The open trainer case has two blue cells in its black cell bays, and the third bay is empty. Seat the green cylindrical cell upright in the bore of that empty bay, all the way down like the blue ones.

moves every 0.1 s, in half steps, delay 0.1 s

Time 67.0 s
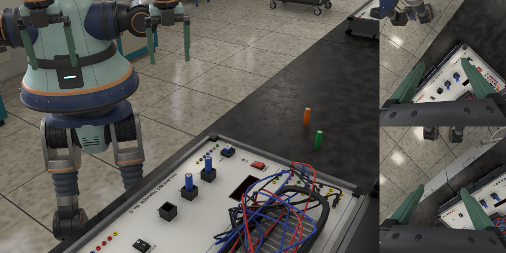C533 R416594463501600500599499513080e347546471 L483604488499600500599501512080e523550547

hold
L513508502499496498500
L534520504496490497496
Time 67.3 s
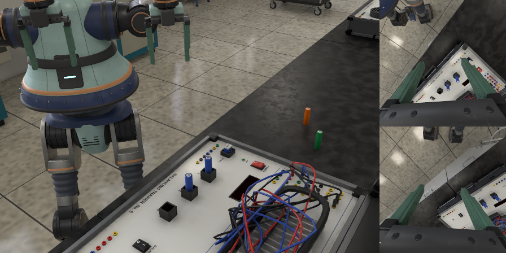C533 R416594463501600500599499513080e347546471 L484604488500600500599500512080e523550547

L561534508493484495500
L584546512491478491500
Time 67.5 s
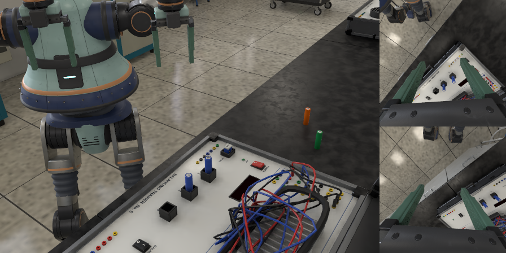C533 R416594463501600500599499513080e347546471 L488607488501600498599500517076e525553549

L568540509492480493500e532588526
L531520504e506524520
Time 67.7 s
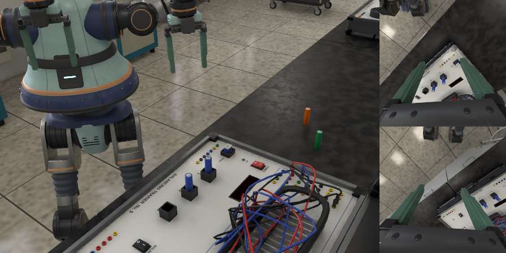C533 R416594463501600500599499513080e347546471 L497612489504600494597498525076e530564552

Le487470518
L499498503501500497500e479450520
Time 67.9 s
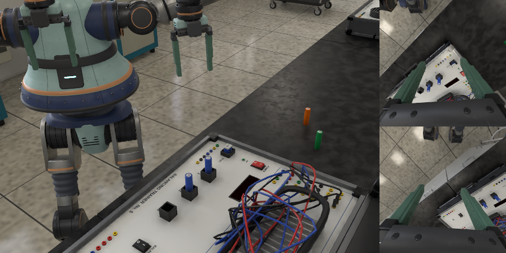C533 R416594463501600500599499513080e347546471 L499613489504600493596498527076e531569554

L501500502499500498497e475450520
L531516504495492496500e487486530
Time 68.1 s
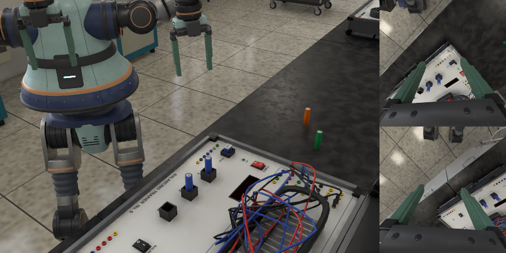C533 R416594463501600500599499513080e347546471 L499613490505600494596497527075e529563556

L568538509492482493497e498522547
L591552513489476492500e491520559
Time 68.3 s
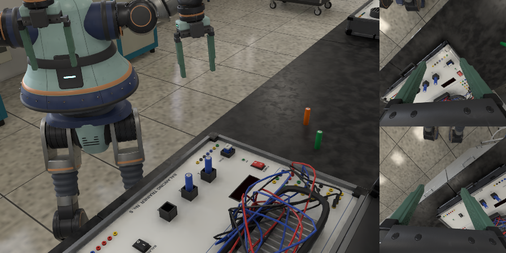C533 R416594463501600500599499513080e347546471 L503616490507599492595496531070e527561559

L599554515488474490500
L599554515487472489500
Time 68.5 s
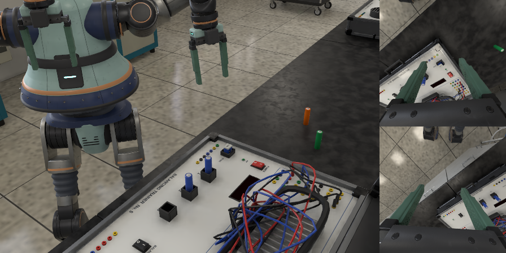C533 R416594463501600500599499513080e347546471 L514622491510599488592495540070e526563566

L602554516489472488495
L604556517489472488500
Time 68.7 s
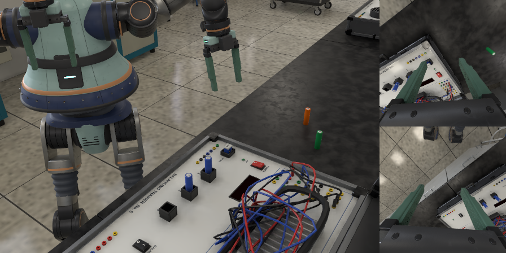C533 R416594463501600500599499513080e347546471 L524628493515598485587494549066e524563571

L603556515487472489497
L599552515487472489500
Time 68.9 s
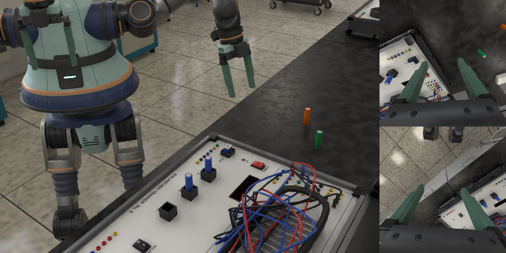C533 R416594463501600500599499513080e347546471 L535634494520596483581493558062e522562574

L602554516488472486497
L602556518488472486500
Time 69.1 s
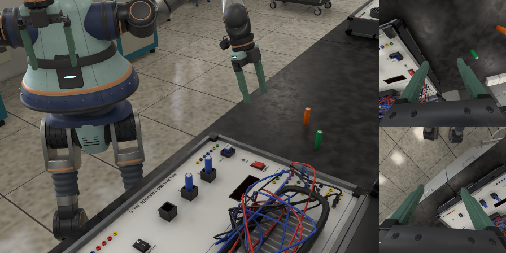C533 R416594463501600500599499513080e347546471 L545640495526595481574494567059e522562575

L600554517487474489497
L602554516487472489500
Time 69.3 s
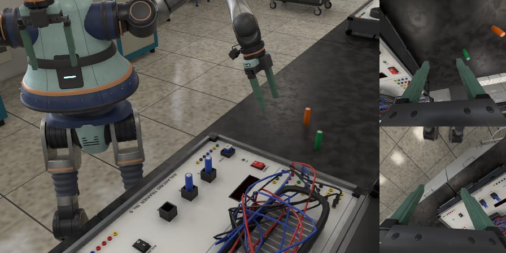C533 R416594463501600500599499513080e347546471 L556646497532593479567494574056e522562574

L602554516489472488497
L602554516489472488500
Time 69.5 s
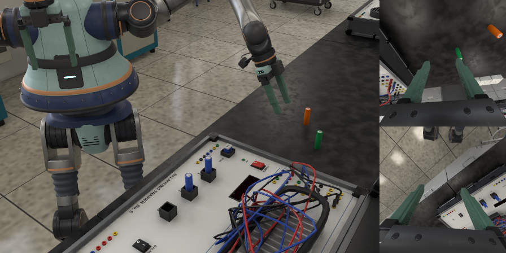C533 R416594463501600500599499513080e347546471 L567652498537590479559495581053e524564572

L602554516487472489500
L587546515488476490500
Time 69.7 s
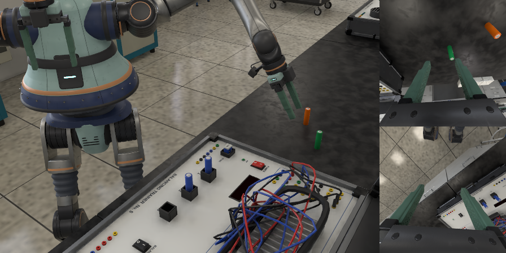C533 R416594463501600500599499513080e347546471 L578658500542588479550497587053e526567570

L565536511491482491500
L540522506494488494500
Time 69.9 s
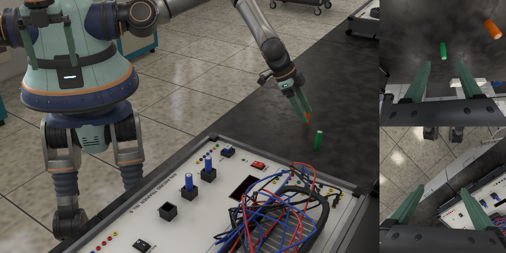C533 R416594463501600500599499513080e347546471 L586662501546586479542499591053e529571567

L517508502
hold
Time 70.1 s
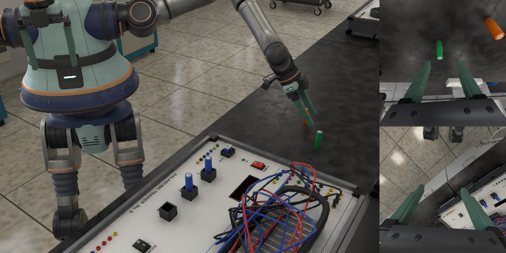C533 R416594463501600500599499513080e347546471 L590665502548585479539500592053e530573565

hold
L501502497500500500495
L504516491
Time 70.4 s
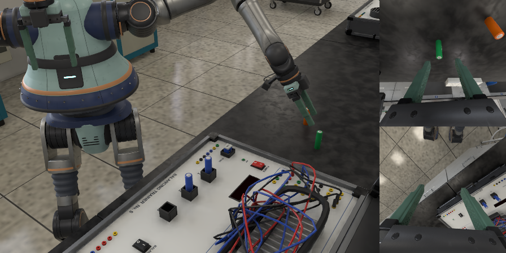C533 R416594463501600500599499513080e347546471 L590664502549585479539500592053e530573565

L509532484500500500494
L516548480
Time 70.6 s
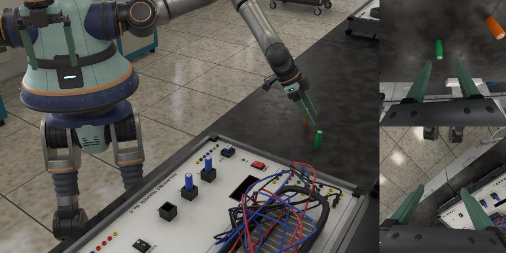C533 R416594463501600500599499513080e347546471 L590666501549585479539500592048e530574564

L522554482
L520544487
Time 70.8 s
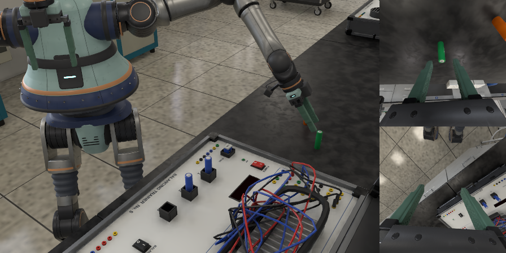C533 R416594463501600500599499513080e347546471 L592671498549585479539500592044e532578561

L517530493
L510514497
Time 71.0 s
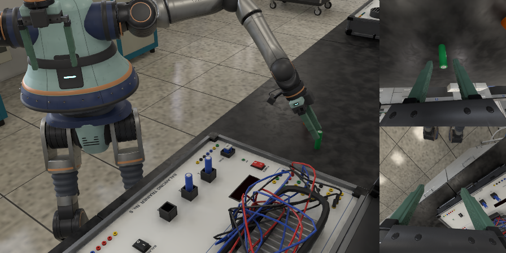C533 R416594463501600500599499513080e347546471 L594676497548585480539500592044e533582557

hold
hold
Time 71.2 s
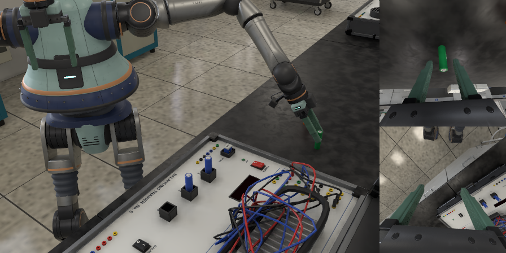C533 R416594463501600500599499513080e347546471 L595678497549585480539500592044e534584556

L499500498500500500460
L500500500500500500460
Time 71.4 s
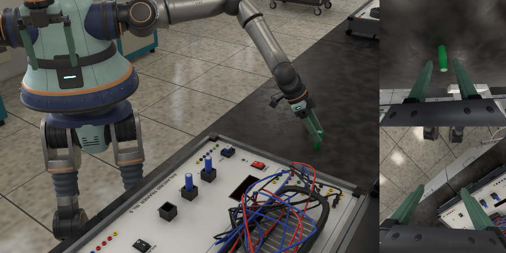C533 R416594463501600500599499513080e347546471 L595678496549585479539500592044e534584556

L500500500500500500460
L500500500500500500467
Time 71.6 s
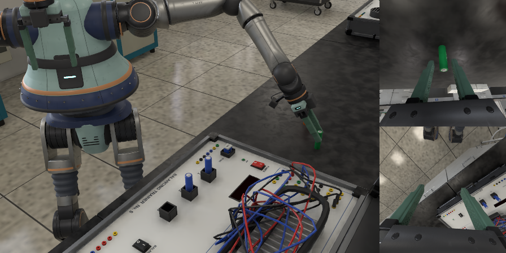C533 R416594463501600500599499513080e347546471 L595678496549585479539500592033e534584556

hold
hold
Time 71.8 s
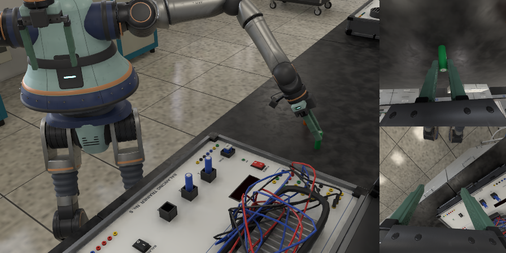C533 R416594463501600500599499513080e347546471 L595678496549585480539500592017e534584556

hold
hold
L497478499
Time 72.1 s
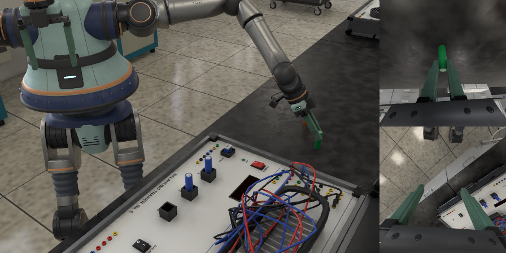C533 R416594463501600500599499513080e347546471 L595678496549585480539500592017e534584556

L494452497
L482428487500504500500e491476530
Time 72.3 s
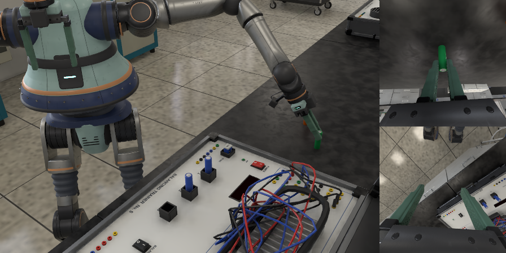C533 R416594463501600500599499513080e347546471 L595676496549585479539500592017e533583557

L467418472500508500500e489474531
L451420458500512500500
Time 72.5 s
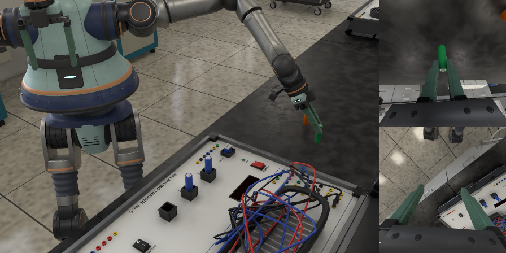C533 R416594463501600500599499513080e347546471 L594669495549585479540500592017e532580560

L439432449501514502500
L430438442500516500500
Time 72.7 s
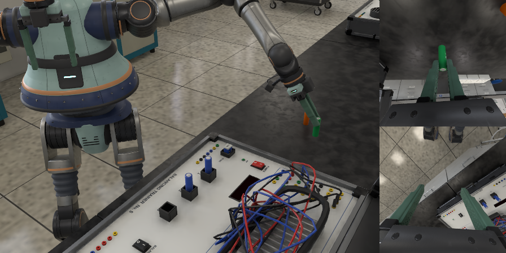C533 R416594463501600500599499513080e347546471 L589660491548585477544500590016e531577563

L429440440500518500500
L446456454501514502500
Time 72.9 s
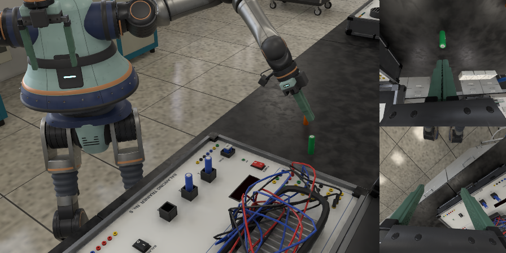C533 R416594463501600500599499513080e347546471 L581653485546585474549500587000e531576564

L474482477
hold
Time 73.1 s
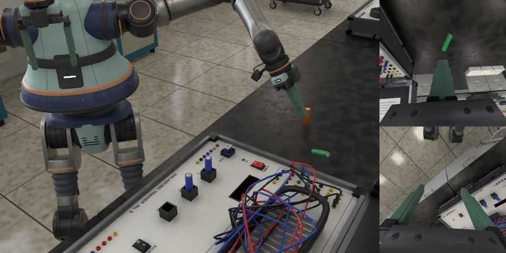C533 R416594463501600500599499513080e347546471 L575647480545585472554499584000e531576564

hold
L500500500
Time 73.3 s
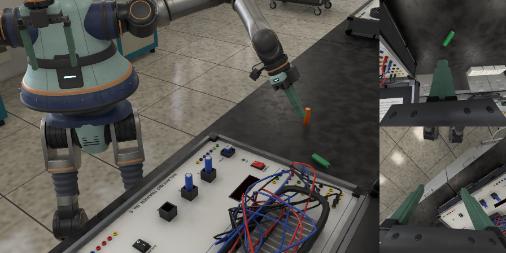C533 R416594463501600500599499513080e347546471 L574647479544585472555499584000e531576563

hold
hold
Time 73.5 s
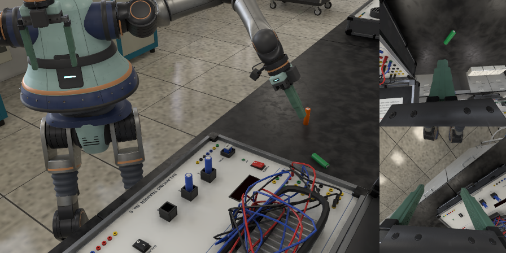C533 R416594463501600500599499513080e347546471 L574647479544585472555500584000e531576563

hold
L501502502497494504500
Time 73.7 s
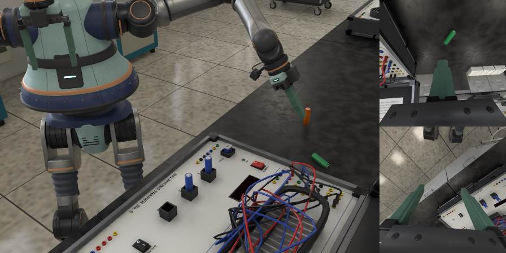C533 R416594463501600500599499513080e347546471 L574647479544585472555500584000e531576563

L502506504494486506510
L505510504491478509507
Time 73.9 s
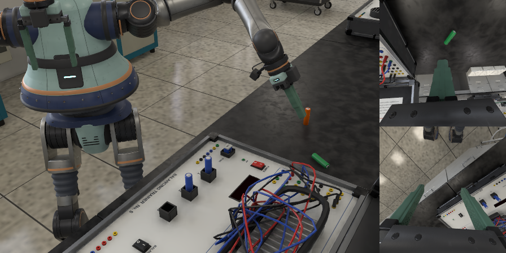C533 R416594463501600500599499513080e347546471 L574647479544585472553501585000e531576563

L506512503489472513508
L506514503487468514500
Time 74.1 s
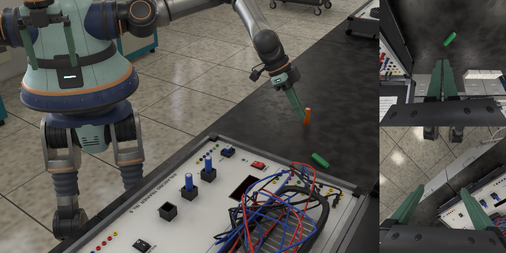C533 R416594463501600500599499513080e347546471 L574648480543586473546505589005e531577563

L505514504485468515505
L506514506485468515500
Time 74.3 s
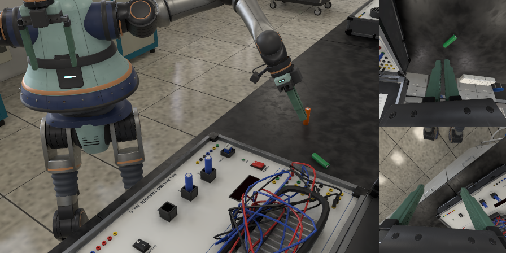C533 R416594463501600500599499513080e347546471 L575650480542587474535511593006e531577562

L506512506487468514503
L505514504487468514500
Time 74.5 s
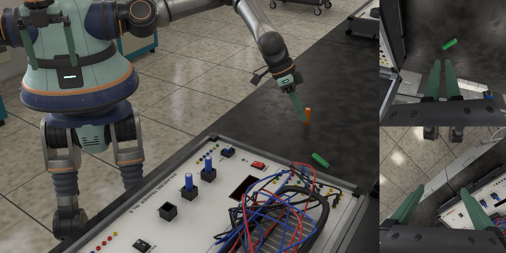C533 R416594463501600500599499513080e347546471 L576651481540588474523518596009e532578562

L506512503487468514503
L506512503487470514500
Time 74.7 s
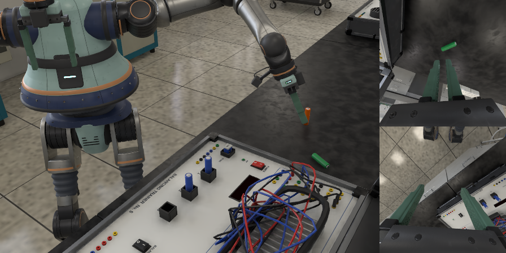C533 R416594463501600500599499513080e347546471 L576653481538589475510523597012e532578562

L506512503487470514500
L505514504485468515500
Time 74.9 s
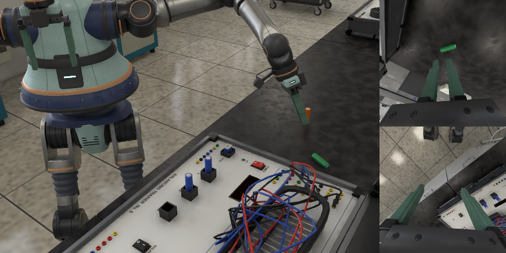C533 R416594463501600500599499513080e347546471 L577654482536590475497528596015e532579561

L505514504487468514505
L507512505487470514500
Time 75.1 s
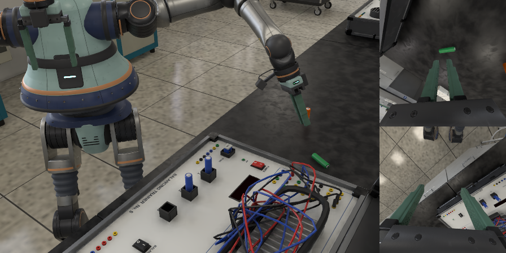C533 R416594463501600500599499513080e347546471 L577655482534591474484532593015e532579561

L506512503487468514503
L506512503485468515500
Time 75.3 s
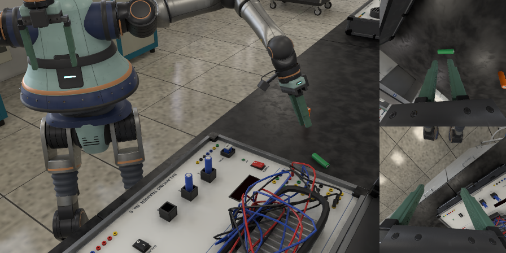C533 R416594463501600500599499513080e347546471 L578657482532591474472535589020e532580561

L505514504487468514503
L507512505487470514500
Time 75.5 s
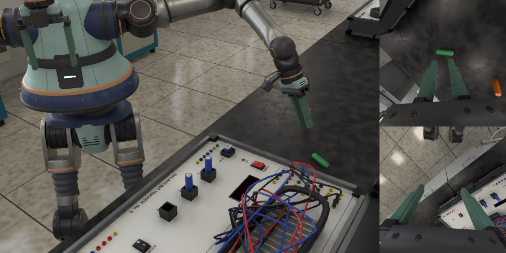C533 R416594463501600500599499513080e347546471 L579658483530592473459538583023e532580560

L506512503487470514500
L505512502487470514500
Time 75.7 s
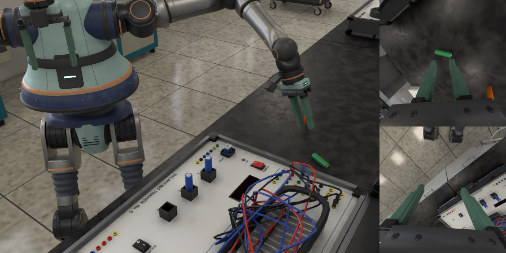C533 R416594463501600500599499513080e347546471 L580659483528592472447539576026e532580560

L505514504487468514505
L506512503487468514500
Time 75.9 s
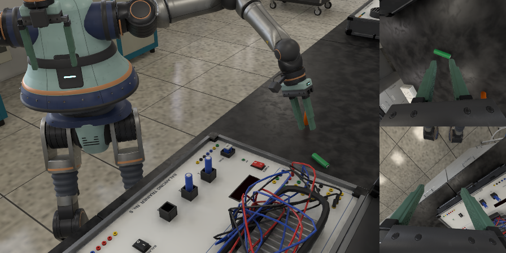C533 R416594463501600500599499513080e347546471 L580661483526592471437539567026e533581560

L506512503487470514503
L506512503487470514500
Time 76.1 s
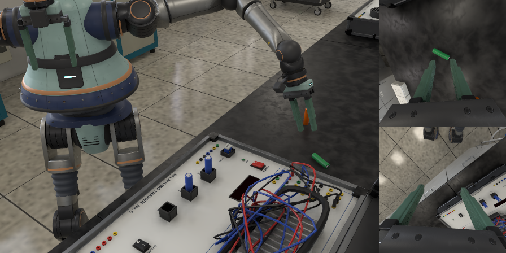C533 R416594463501600500599499513080e347546471 L581662484525592470427538557031e533581560

L506512503486468512500
L506512503485468515500
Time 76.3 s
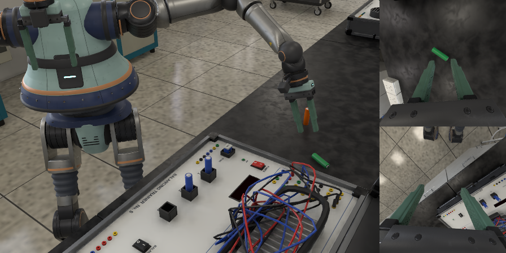C533 R416594463501600500599499513080e347546471 L582663484523592468419536547034e533581560

L506512503487470514505
L505512502487470514500
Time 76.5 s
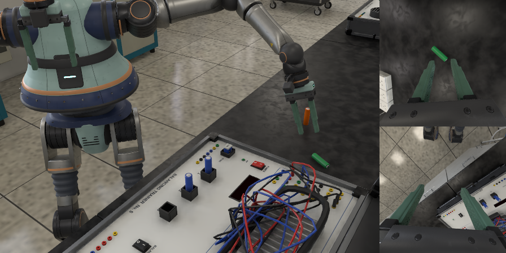C533 R416594463501600500599499513080e347546471 L582665485522592466412534534034e533581560

L506514503487468514503
L506512503487468514500
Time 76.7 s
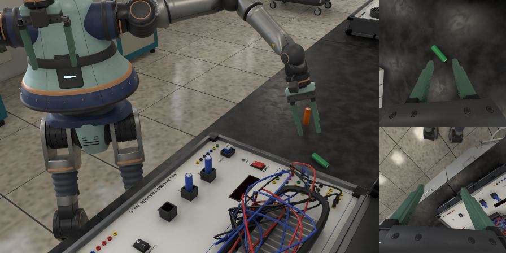C533 R416594463501600500599499513080e347546471 L583666485521591464407530522039e533582559

L506512503487468514503
L506512503487470514500
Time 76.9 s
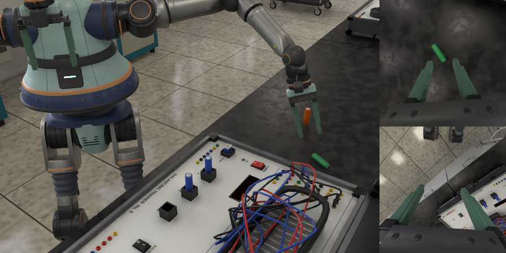C533 R416594463501600500599499513080e347546471 L584668485520590463404525509042e533582559

L508512502487470514500
L508512502487468514500
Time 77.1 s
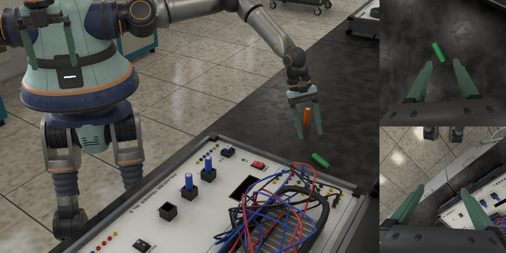C533 R416594463501600500599499513080e347546471 L584669485520590461402520497045e533582559

L506512503486468512505
L506510503486470512500
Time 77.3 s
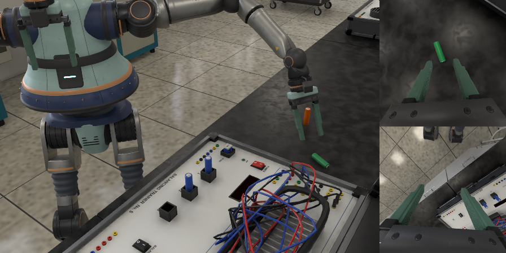C533 R416594463501600500599499513080e347546471 L585670486520589459402514484045e533583559

L508510502487470514500
L507508501489476513500
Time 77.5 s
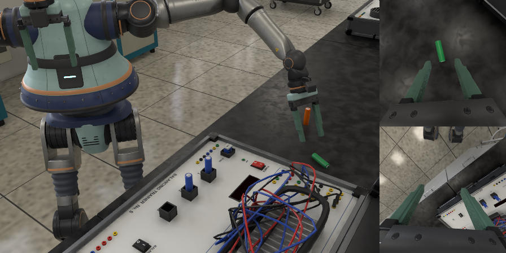C533 R416594463501600500599499513080e347546471 L586671486520588457404508472050e533583559

L504508503493482508500
hold
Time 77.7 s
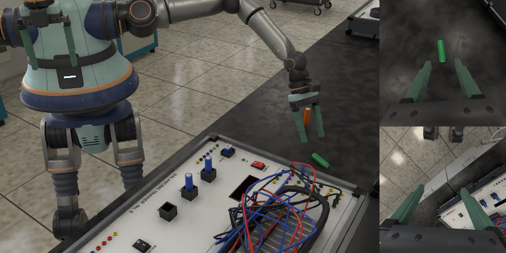C533 R416594463501600500599499513080e347546471 L587673486520587455407502463050e533583559

L500500500498498501500
hold
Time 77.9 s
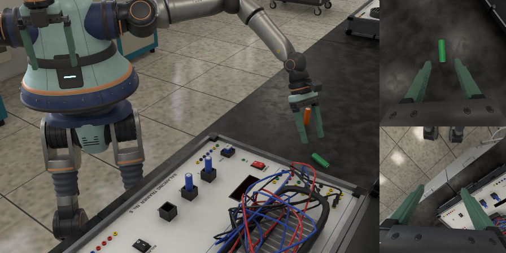C533 R416594463501600500599499513080e347546471 L587673486521587455409500459050e533583558

hold
L504518495500500500497
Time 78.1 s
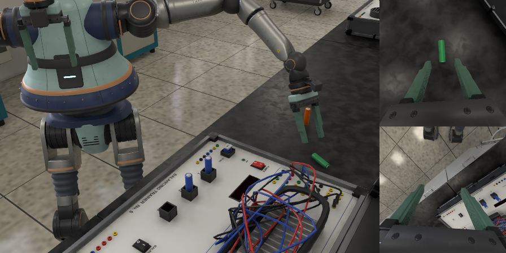C533 R416594463501600500599499513080e347546471 L587673486520587454409500459050e533583559

L507536487500502500493
L509552479
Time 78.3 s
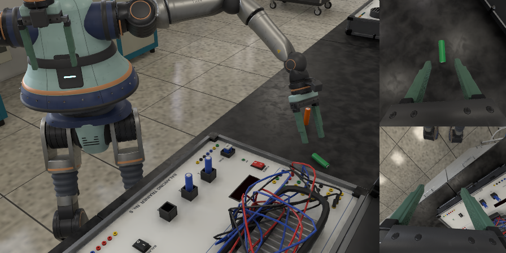C533 R416594463501600500599499513080e347546471 L587674486520587454409500459048e533584558

L513556477502502499500
L512546480502502499500
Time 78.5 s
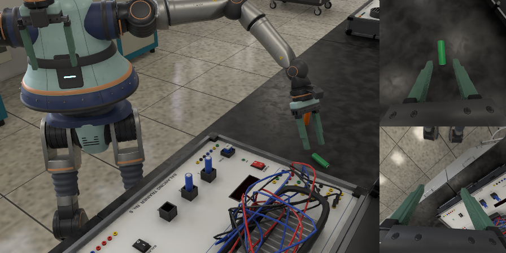C533 R416594463501600500599499513080e347546471 L588679484520587454408499460043e534588554

L508530485
L502516492
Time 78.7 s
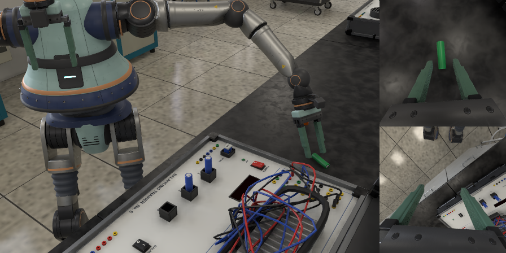C533 R416594463501600500599499513080e347546471 L590685481519587454408500461043e535593550

hold
hold
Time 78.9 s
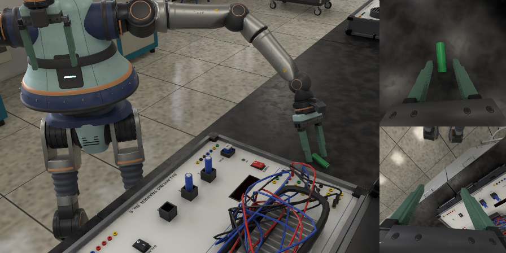C533 R416594463501600500599499513080e347546471 L590687480519587454408500461043e535595548

L501498502500500500460
L502500499500500500460
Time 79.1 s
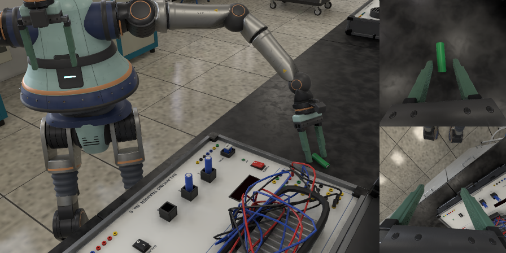C533 R416594463501600500599499513080e347546471 L590687480520587454408500461043e535595548

L502500499500500500463
hold
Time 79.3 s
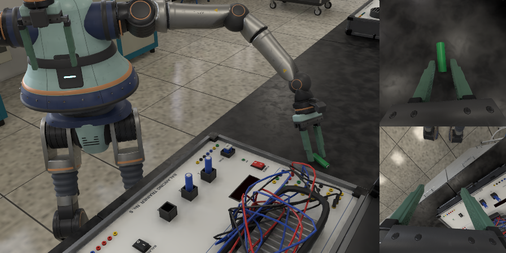C533 R416594463501600500599499513080e347546471 L590687480520587455408500461028e535595548

hold
hold
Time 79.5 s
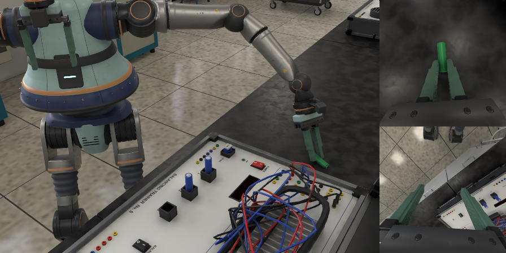C533 R416594463501600500599499513080e347546471 L590687480519587455408500461017e535595548

hold
hold
R504500500504504498500 L495480498496502500500
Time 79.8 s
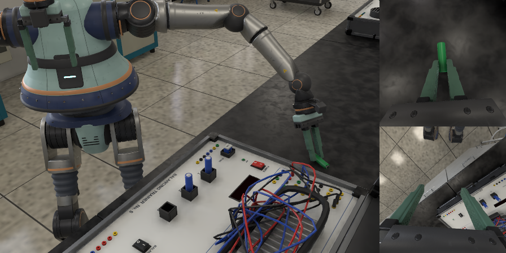C533 R416594463501600500599499513080e347546471 L590687480519587455408500461017e535595548

R510500497507508496497 L486460496494504501500
R516502496512514493500 L478436493492506502500
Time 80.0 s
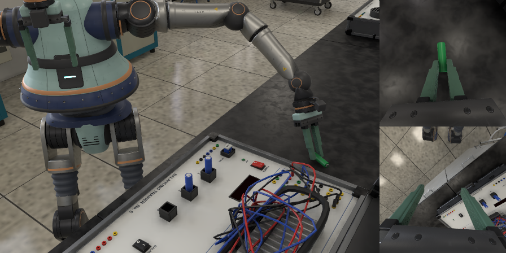C533 R417594463502600502599498511080e347546471 L589684480519586453408499461017e535594549

R521502493516518492497 L471420488489506506500
R523500492518518491500 L460416485486510508500e490462549
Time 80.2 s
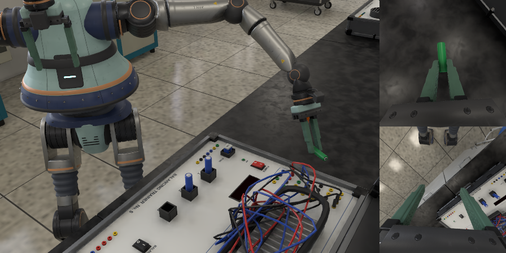C533 R419594462505600507600495505074e347547470 L587677479517585450407497464017e534590553

R523500492518518491500 L448420480481514508500e487474552
R524500494517518489500 L436432478475518509500e487480548
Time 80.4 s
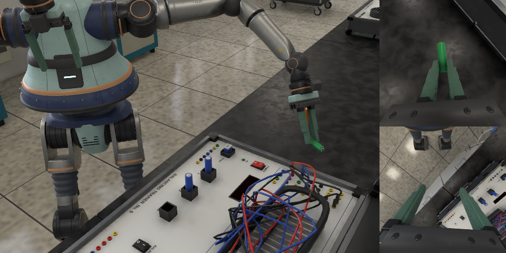C533 R421594461509599513600492498074e348549469 L582667477513582444406493468017e533585558

R526500493517518489496 L425446474472522511500e487490543
R525500491518520491500 L421456472472522511500
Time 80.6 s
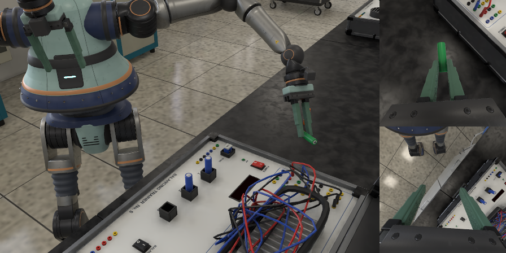C533 R424594460514597519599488490070e349551467 L575660475506577436404487475017e532583563

R525500491518520491500 L421462472472522511500
R525500491518518491500 L422464474470522512500
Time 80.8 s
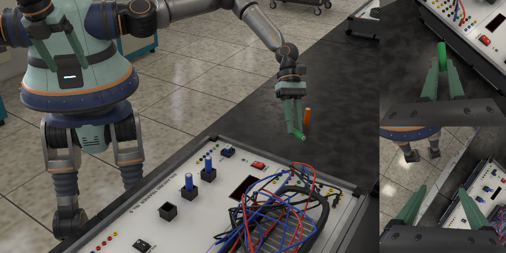C533 R426594459519595524597486482070e350552466 L566655472498570428403482484017e531582568

R524500494518518491495 L422462474470522512500
R526500493518518491500 L423462475472522511500
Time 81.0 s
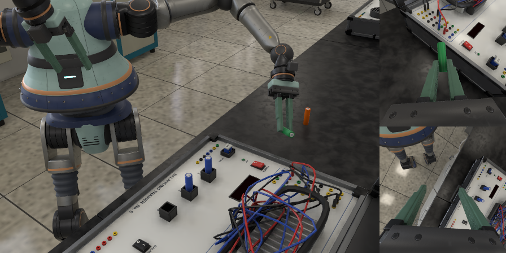C533 R429594459524593529595484474066e350554465 L558651470489561421403476495017e529584571

R525498491517518489500 L423462475472522511500
R524498489517520489500 L421462476470522512500
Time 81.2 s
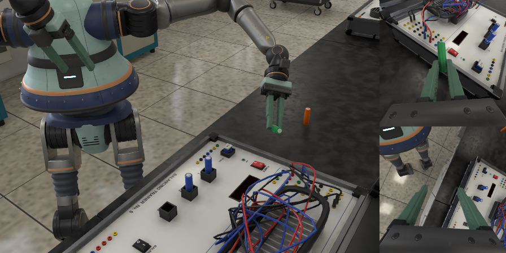C533 R432594458529590533593482467065e351556464 L549647467481552417404473505017e529586574

R525498491518520491496 L421462476470522512500
R525498491518518491500 L422462478472522511500
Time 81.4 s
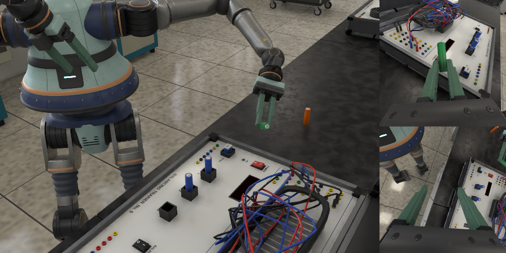C533 R434593457535586536589481459061e351558463 L541643465472541413406470516016e528589575

R525500491518518491500 L421460479472522511500
R524498489518520491500 L423460480472522511500
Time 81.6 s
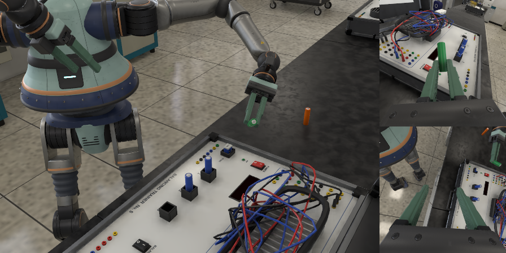C533 R437593456541582539585481452061e351560462 L532639463463531412409468527016e528592576

R524498489517520489495 L423460480472522511500
R525498491517518489500 L422460478470522512500
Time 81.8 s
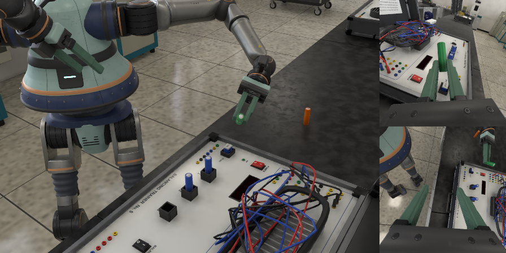C533 R440593454547578541581481444057e351562461 L524634461455520413413468537016e528594576

R525498491518518491500 L421460479472522511500e507528478
R526498489518520491500 L422460481472522511500e509518475
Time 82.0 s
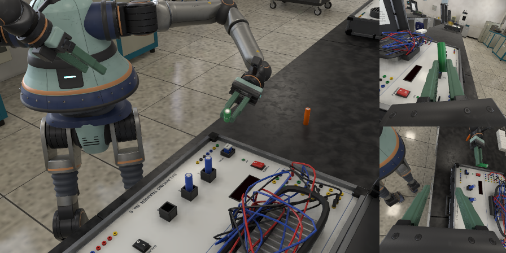C533 R442593453552574543576482438056e350565460 L516630459448508415418469548016e528597574

R526498489518520491496 L423458482472522511500e515504460
R524498489518518491500 L424460482471522509500e520486448
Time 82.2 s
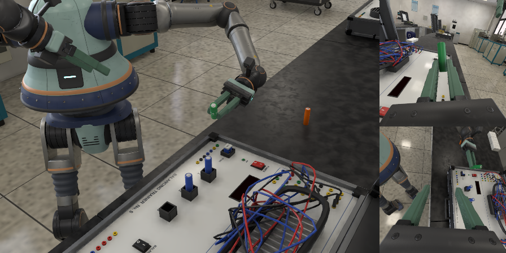C533 R445593452558569543571484431052e350566460 L507625457441498419423471557016e529599571

R523496488518518491500 L425460483471520509500e522476436
R523498488517520489500 L426462485472520511500e520476428
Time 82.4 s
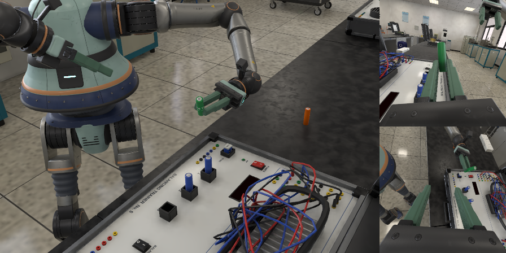C533 R448593451563564544565486426052e350568459 L499621455435487425429476566016e531598566

R525498487517520489495 L426458485470522512500e517478421
R525496487518518491500 L425460483471522509500e511482415
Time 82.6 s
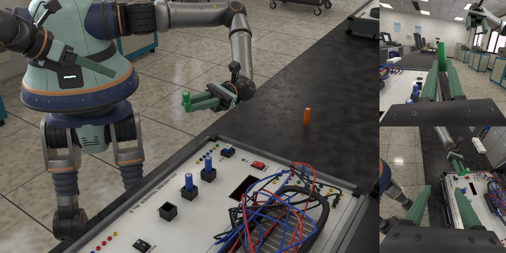C533 R450592450569558543559489420048e349571458 L491617454430476432435480574016e533595558

R526496489518518491500 L425460483471522509500e505488411
R526498489518520491500e492512498 L424460486470522512500e500500416
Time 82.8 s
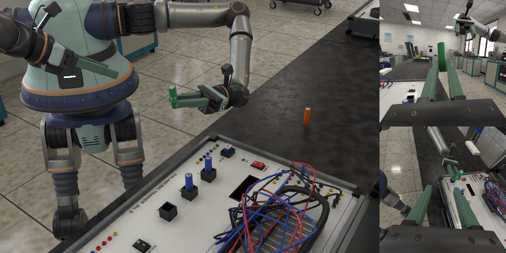C533 R453592448574553542553492416047e349572458 L483612452426467441442486580016e535593549

R523498488518518491497 L427462487472520511500
R517498489514514492500 L442472490477516508500
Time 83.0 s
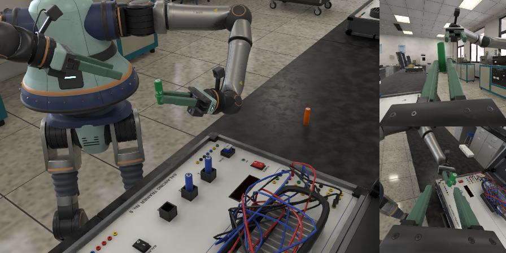C533 R456592447579548539547496412044e348574458 L475608451424457452450493586016e535593540

R512500493511512494500 L460478492483512507500
R507498496 L478488496
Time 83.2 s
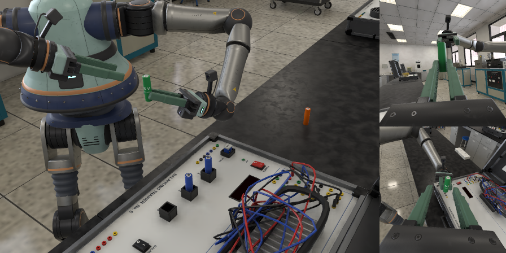C533 R457592446582544538542499409044e348575457 L470605450422452459454498589016e534594532

L491494500498502501500
hold
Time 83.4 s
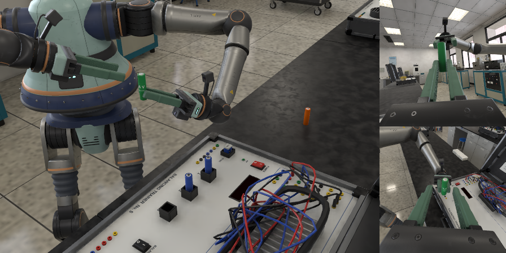C533 R458591445583543537541500409044e347576457 L468604449422450462456499590016e533594529

hold
R516508505500500500497
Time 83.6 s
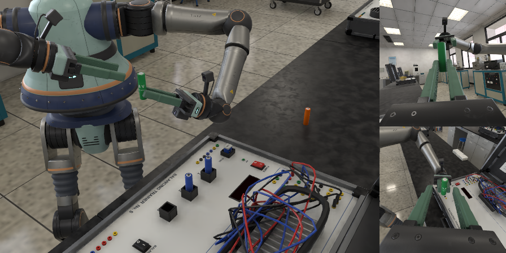C533 R458591445583543537541500409044e347576457 L468604450422450462456500590016e533594529

R532516510500500500494
R549524515
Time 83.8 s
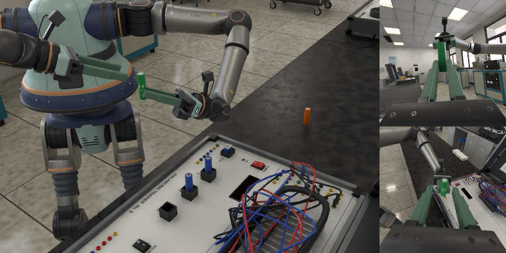C533 R460592446583542537541500409038e348576457 L468604450422450462456500590016e533594529

R551526516
R542522516
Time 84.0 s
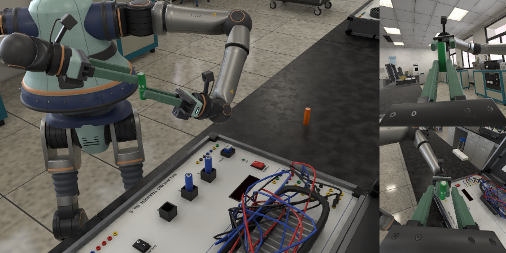C533 R466595448582543537541500409038e352577457 L468604450422450462456499590016e533594529

R527512513
R513506507
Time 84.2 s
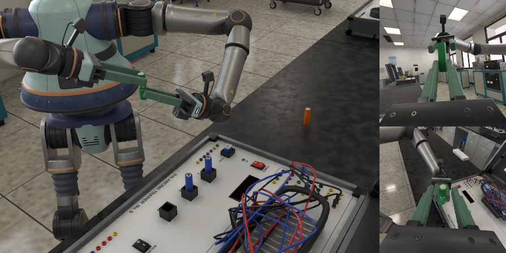C533 R470597449582543537541500409038e356579457 L468604450422450462456499590016e533594529

R503502501500500500497
hold
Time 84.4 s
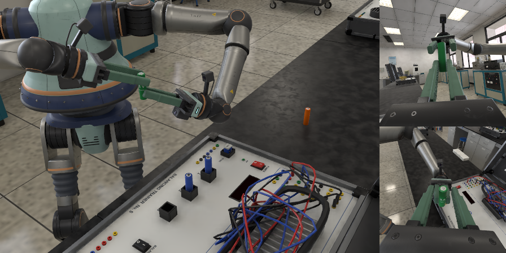C533 R471598450583543537541500409038e358579457 L468604450422450462456499590016e533594529

R500500500499500498462
hold
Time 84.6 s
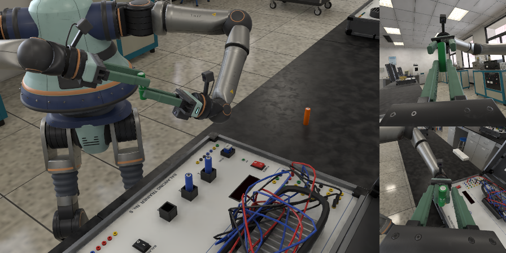C533 R471598449583543537541500409038e358579458 L468604450422450462456499590016e533594529

hold
hold
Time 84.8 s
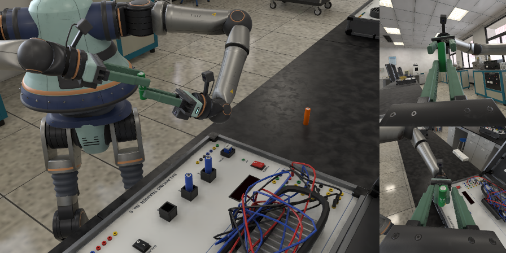C533 R471598450583542537541500409038e357579457 L468604450422450462456499590016e533594529

hold
hold
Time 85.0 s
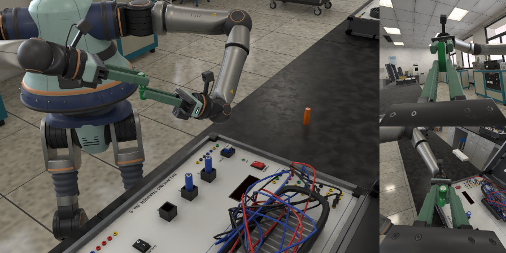C533 R471598450583542537541500409021e357579457 L468604450422450462456499590016e533594529

hold
hold
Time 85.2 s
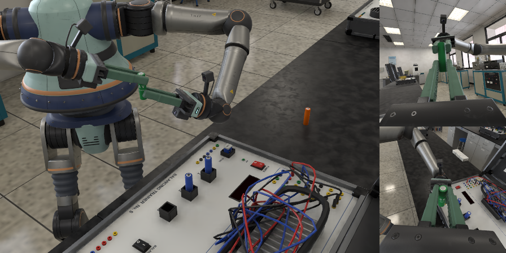C533 R471598449583542537541499409016e357579457 L468604450422450462456499590016e533594529

R500500500503500501500
L500500500497500499500
hold
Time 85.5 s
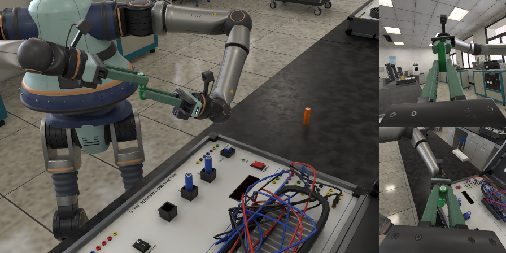C533 R471598449583542537541500409016e357579457 L468604450422450461456499590016e533594529

hold
L500500500499500498526
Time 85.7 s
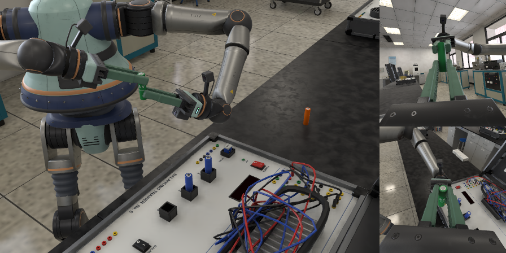C533 R471598449583542537541500409016e357579457 L468604450422450462456499590016e533594529

hold
hold
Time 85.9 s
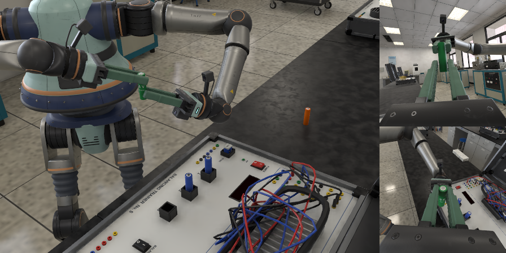C533 R471598449583542537541500409016e357579457 L468604450422451462456500590025e533594529

L500500500498500501500
hold
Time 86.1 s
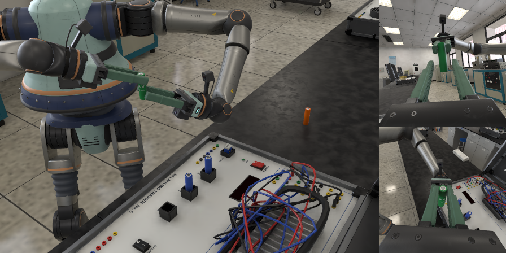C533 R471598449583542537541501409016e358579457 L468604450422451462456500590042e533594529

hold
R491496496500502500500 L505502502
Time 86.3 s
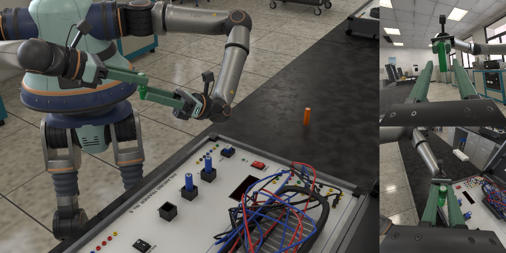C533 R471598449583542537541501409016e358579457 L468604450422450462456500590042e533594529

R473492487500508500500 L515504508
R466502471499516498500 L529506516
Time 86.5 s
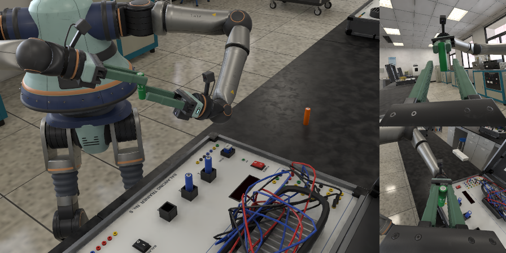C533 R469597449583542536540501408016e357579457 L469605450422450462456500590042e533594529

R479524452499526498500 L542508523
R502546440500532500500 L550510525
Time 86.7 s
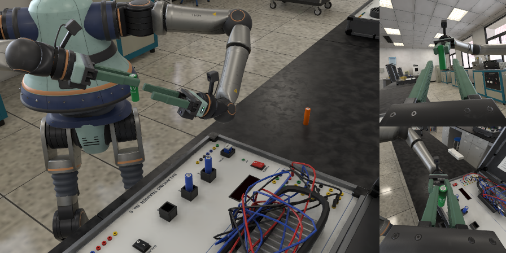C533 R466598445586542530533500405016e351579457 L472605452422450462456500590042e534594531

R523560438500534500500 L552510525
R534566436500536500500 L546508523
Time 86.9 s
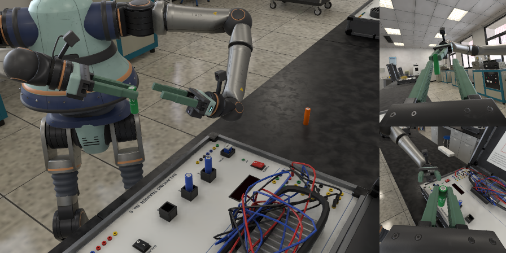C533 R467604438589542519521500402016e349580457 L478606454422450462456500590042e534594534

R537568437499536498500e530512500 L533506519
R539570436499536498500 L521504514
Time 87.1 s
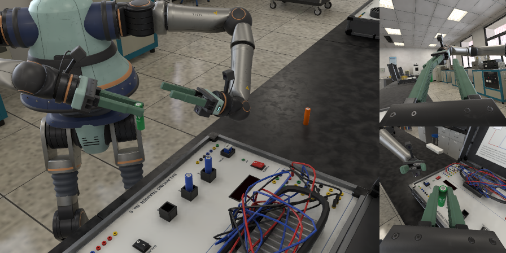C533 R470611432591541507508500400016e351582456 L482607457422450462456500590042e535594536

R539570438499534498500
R536568440500532500500 L503500501
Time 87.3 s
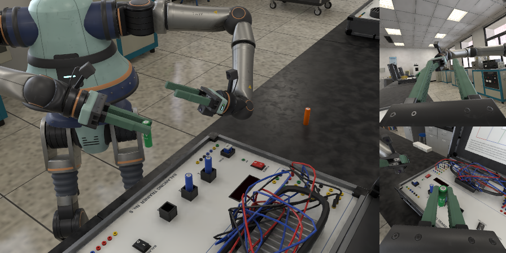C533 R474619425591541496495500400016e355583457 L484608458422450462456500590042e535594537

R532566445500530500500
R527564449499526498500
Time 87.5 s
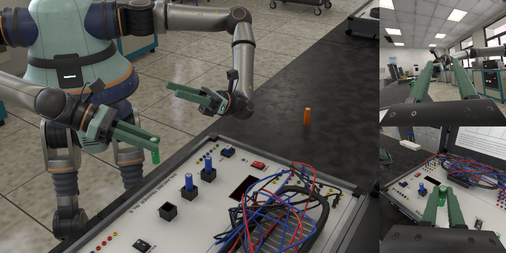C533 R478626418590541485484500401016e360586457 L484608458422450462456500590042e535594537

R519562456499520498500
R511554462500514500500
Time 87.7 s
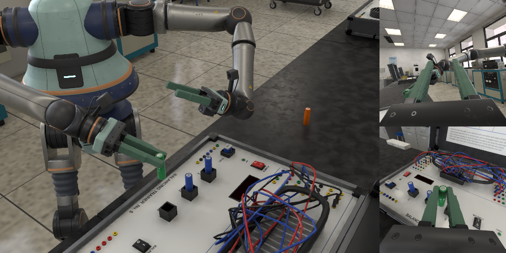C533 R481633413589540478475500403016e366590458 L484607458422450462456500590042e535594537

R508540473500510500500
R506524486498506501500
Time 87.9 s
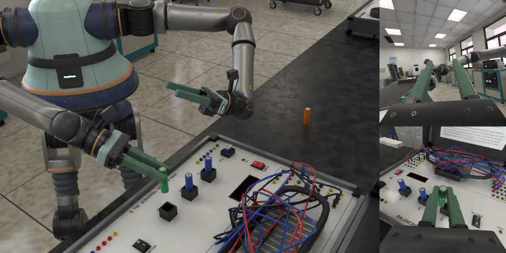C533 R482638409588540474471501404016e369595460 L484607458422450462456500590042e535594537

hold
R501502497
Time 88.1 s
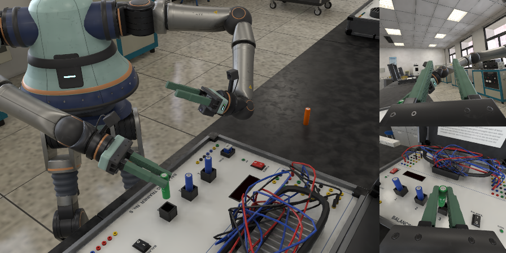C533 R482641408587540472469500405016e371598461 L484607458422450462456500590042e535594537

L500500500502500499500
R500500500
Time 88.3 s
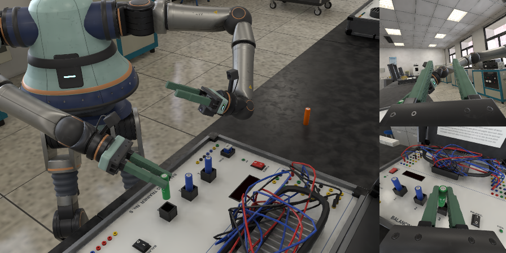C533 R482641408587541472469500405016e372598461 L484607458422450462456500590042e535594537

hold
R500502496
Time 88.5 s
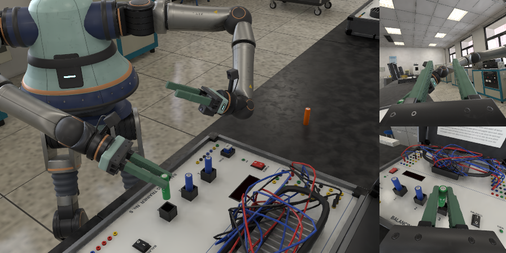C533 R482641408587541472469500405016e372598461 L484607458422451462456500590042e535594538

R501508486
R503514485
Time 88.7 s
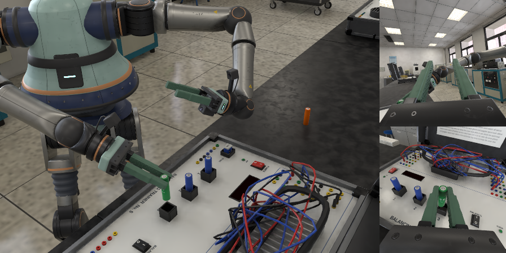C533 R482641407587541472469500405016e372598461 L484607458422451462456500590042e535594538

R502516492
R500518500
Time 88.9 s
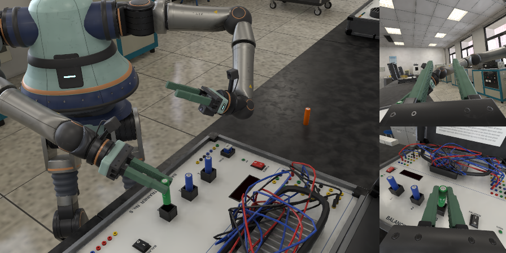C533 R482643406587541472469500405016e374601462 L484607458422451462456500590042e535594538

R498522501
R499526498
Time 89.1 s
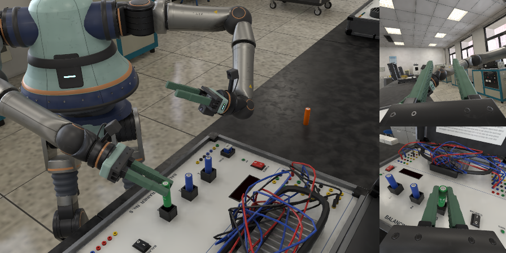C533 R482645406587541472469500405016e374603462 L484607458422451462456500590042e535594538

R502526499
R500524500
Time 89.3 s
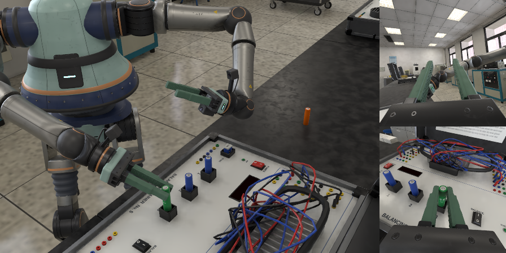C533 R482648406587541472469500405016e375605463 L484607458422451462456500590042e535594538

R501522502
R500514500
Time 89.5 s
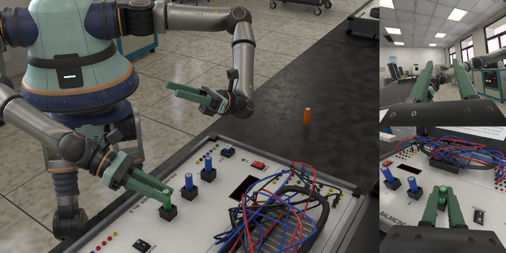C533 R482651406587541472469500405016e376607464 L484607458422451462456500590042e535594538

hold
hold
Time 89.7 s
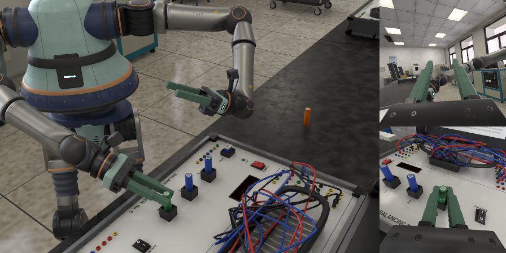C533 R482652406587541472470499405016e376609465 L484607458422451462456500590042e535594538

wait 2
R500500500502500499520
hold
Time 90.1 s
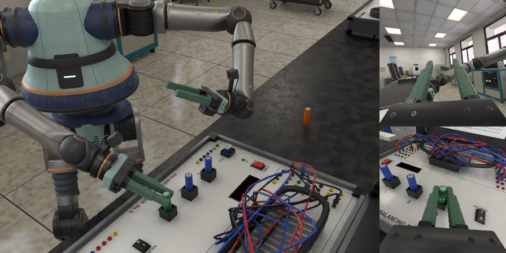C533 R482652406587541472469500405016e376609465 L484607458422451462456500590042e535594538

hold
hold
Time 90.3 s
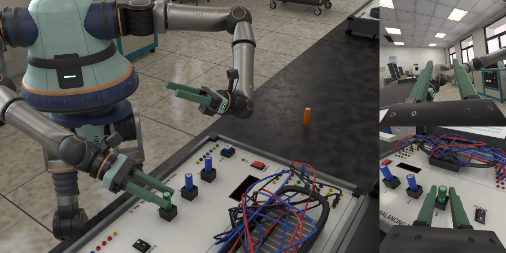C533 R482652406587540472469500405031e376609465 L484607458422451462456500590042e535594538

R500498500
R500486500
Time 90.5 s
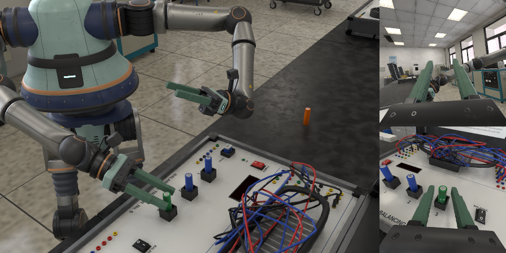C533 R482652406587540472469500405036e376609465 L484607458422451462456500590042e535594538

R498468501
R494446506
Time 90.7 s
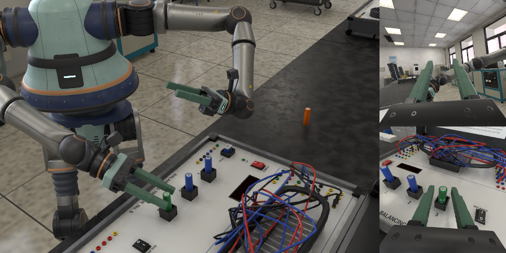C533 R482651406587540472469500405036e376608464 L484607458422451462456500590042e535594538

R486430512
R473426521498500501500
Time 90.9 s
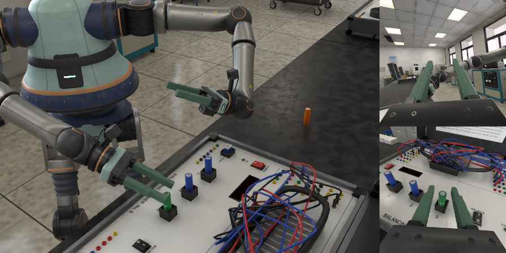C533 R482645406587540472469500405036e373603462 L484607458422451462456500590042e535594538

R464426531
R468442529
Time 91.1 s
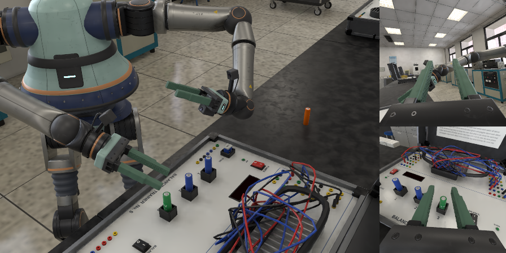C533 R479636408587540472469500405036e368593459 L484607458422450462456500590042e535594538

R476458522
R489480513
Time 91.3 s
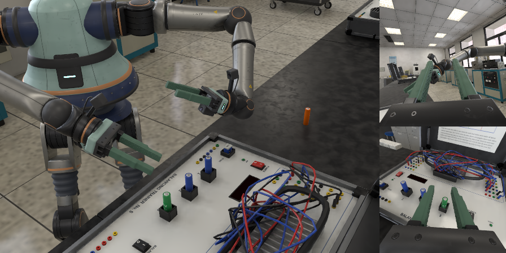C533 R476630412587540471469499405036e363583458 L484607458422450462456500590042e535594538

hold
R501500502
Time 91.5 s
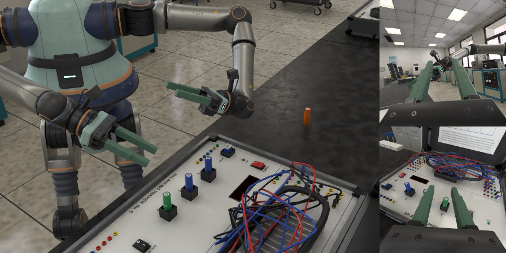C533 R474627413587540471469500405036e361579458 L484607458422450462456500590042e535594538

hold
hold
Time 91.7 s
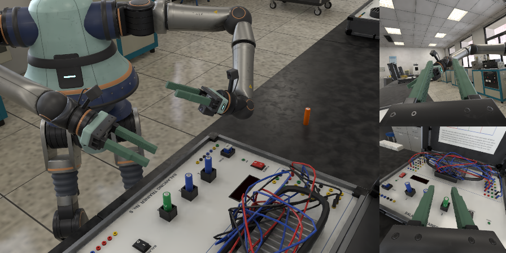C533 R474627413587540472469500405036e361579458 L484607458422451462456500590042e535594538

hold
hold
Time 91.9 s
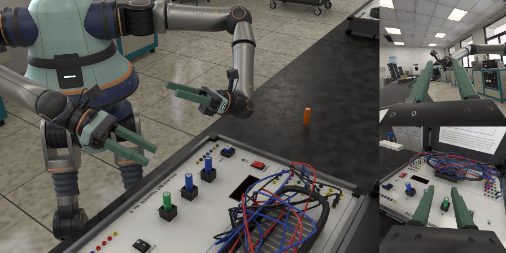C533 R474627413587540472469500405036e361579458 L484607458422451462456500590042e535594538

hold
hold
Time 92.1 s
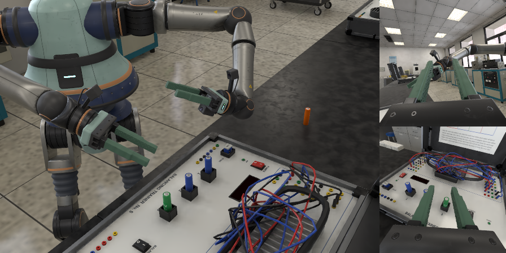C533 R474627413587540472469500405036e361579458 L484607458422451462456500590042e535594538

hold
hold
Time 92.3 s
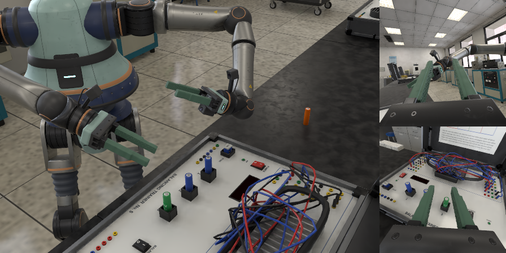C533 R474627413587540472469500405036e361579458 L484607458422451462456500590042e535594538

done
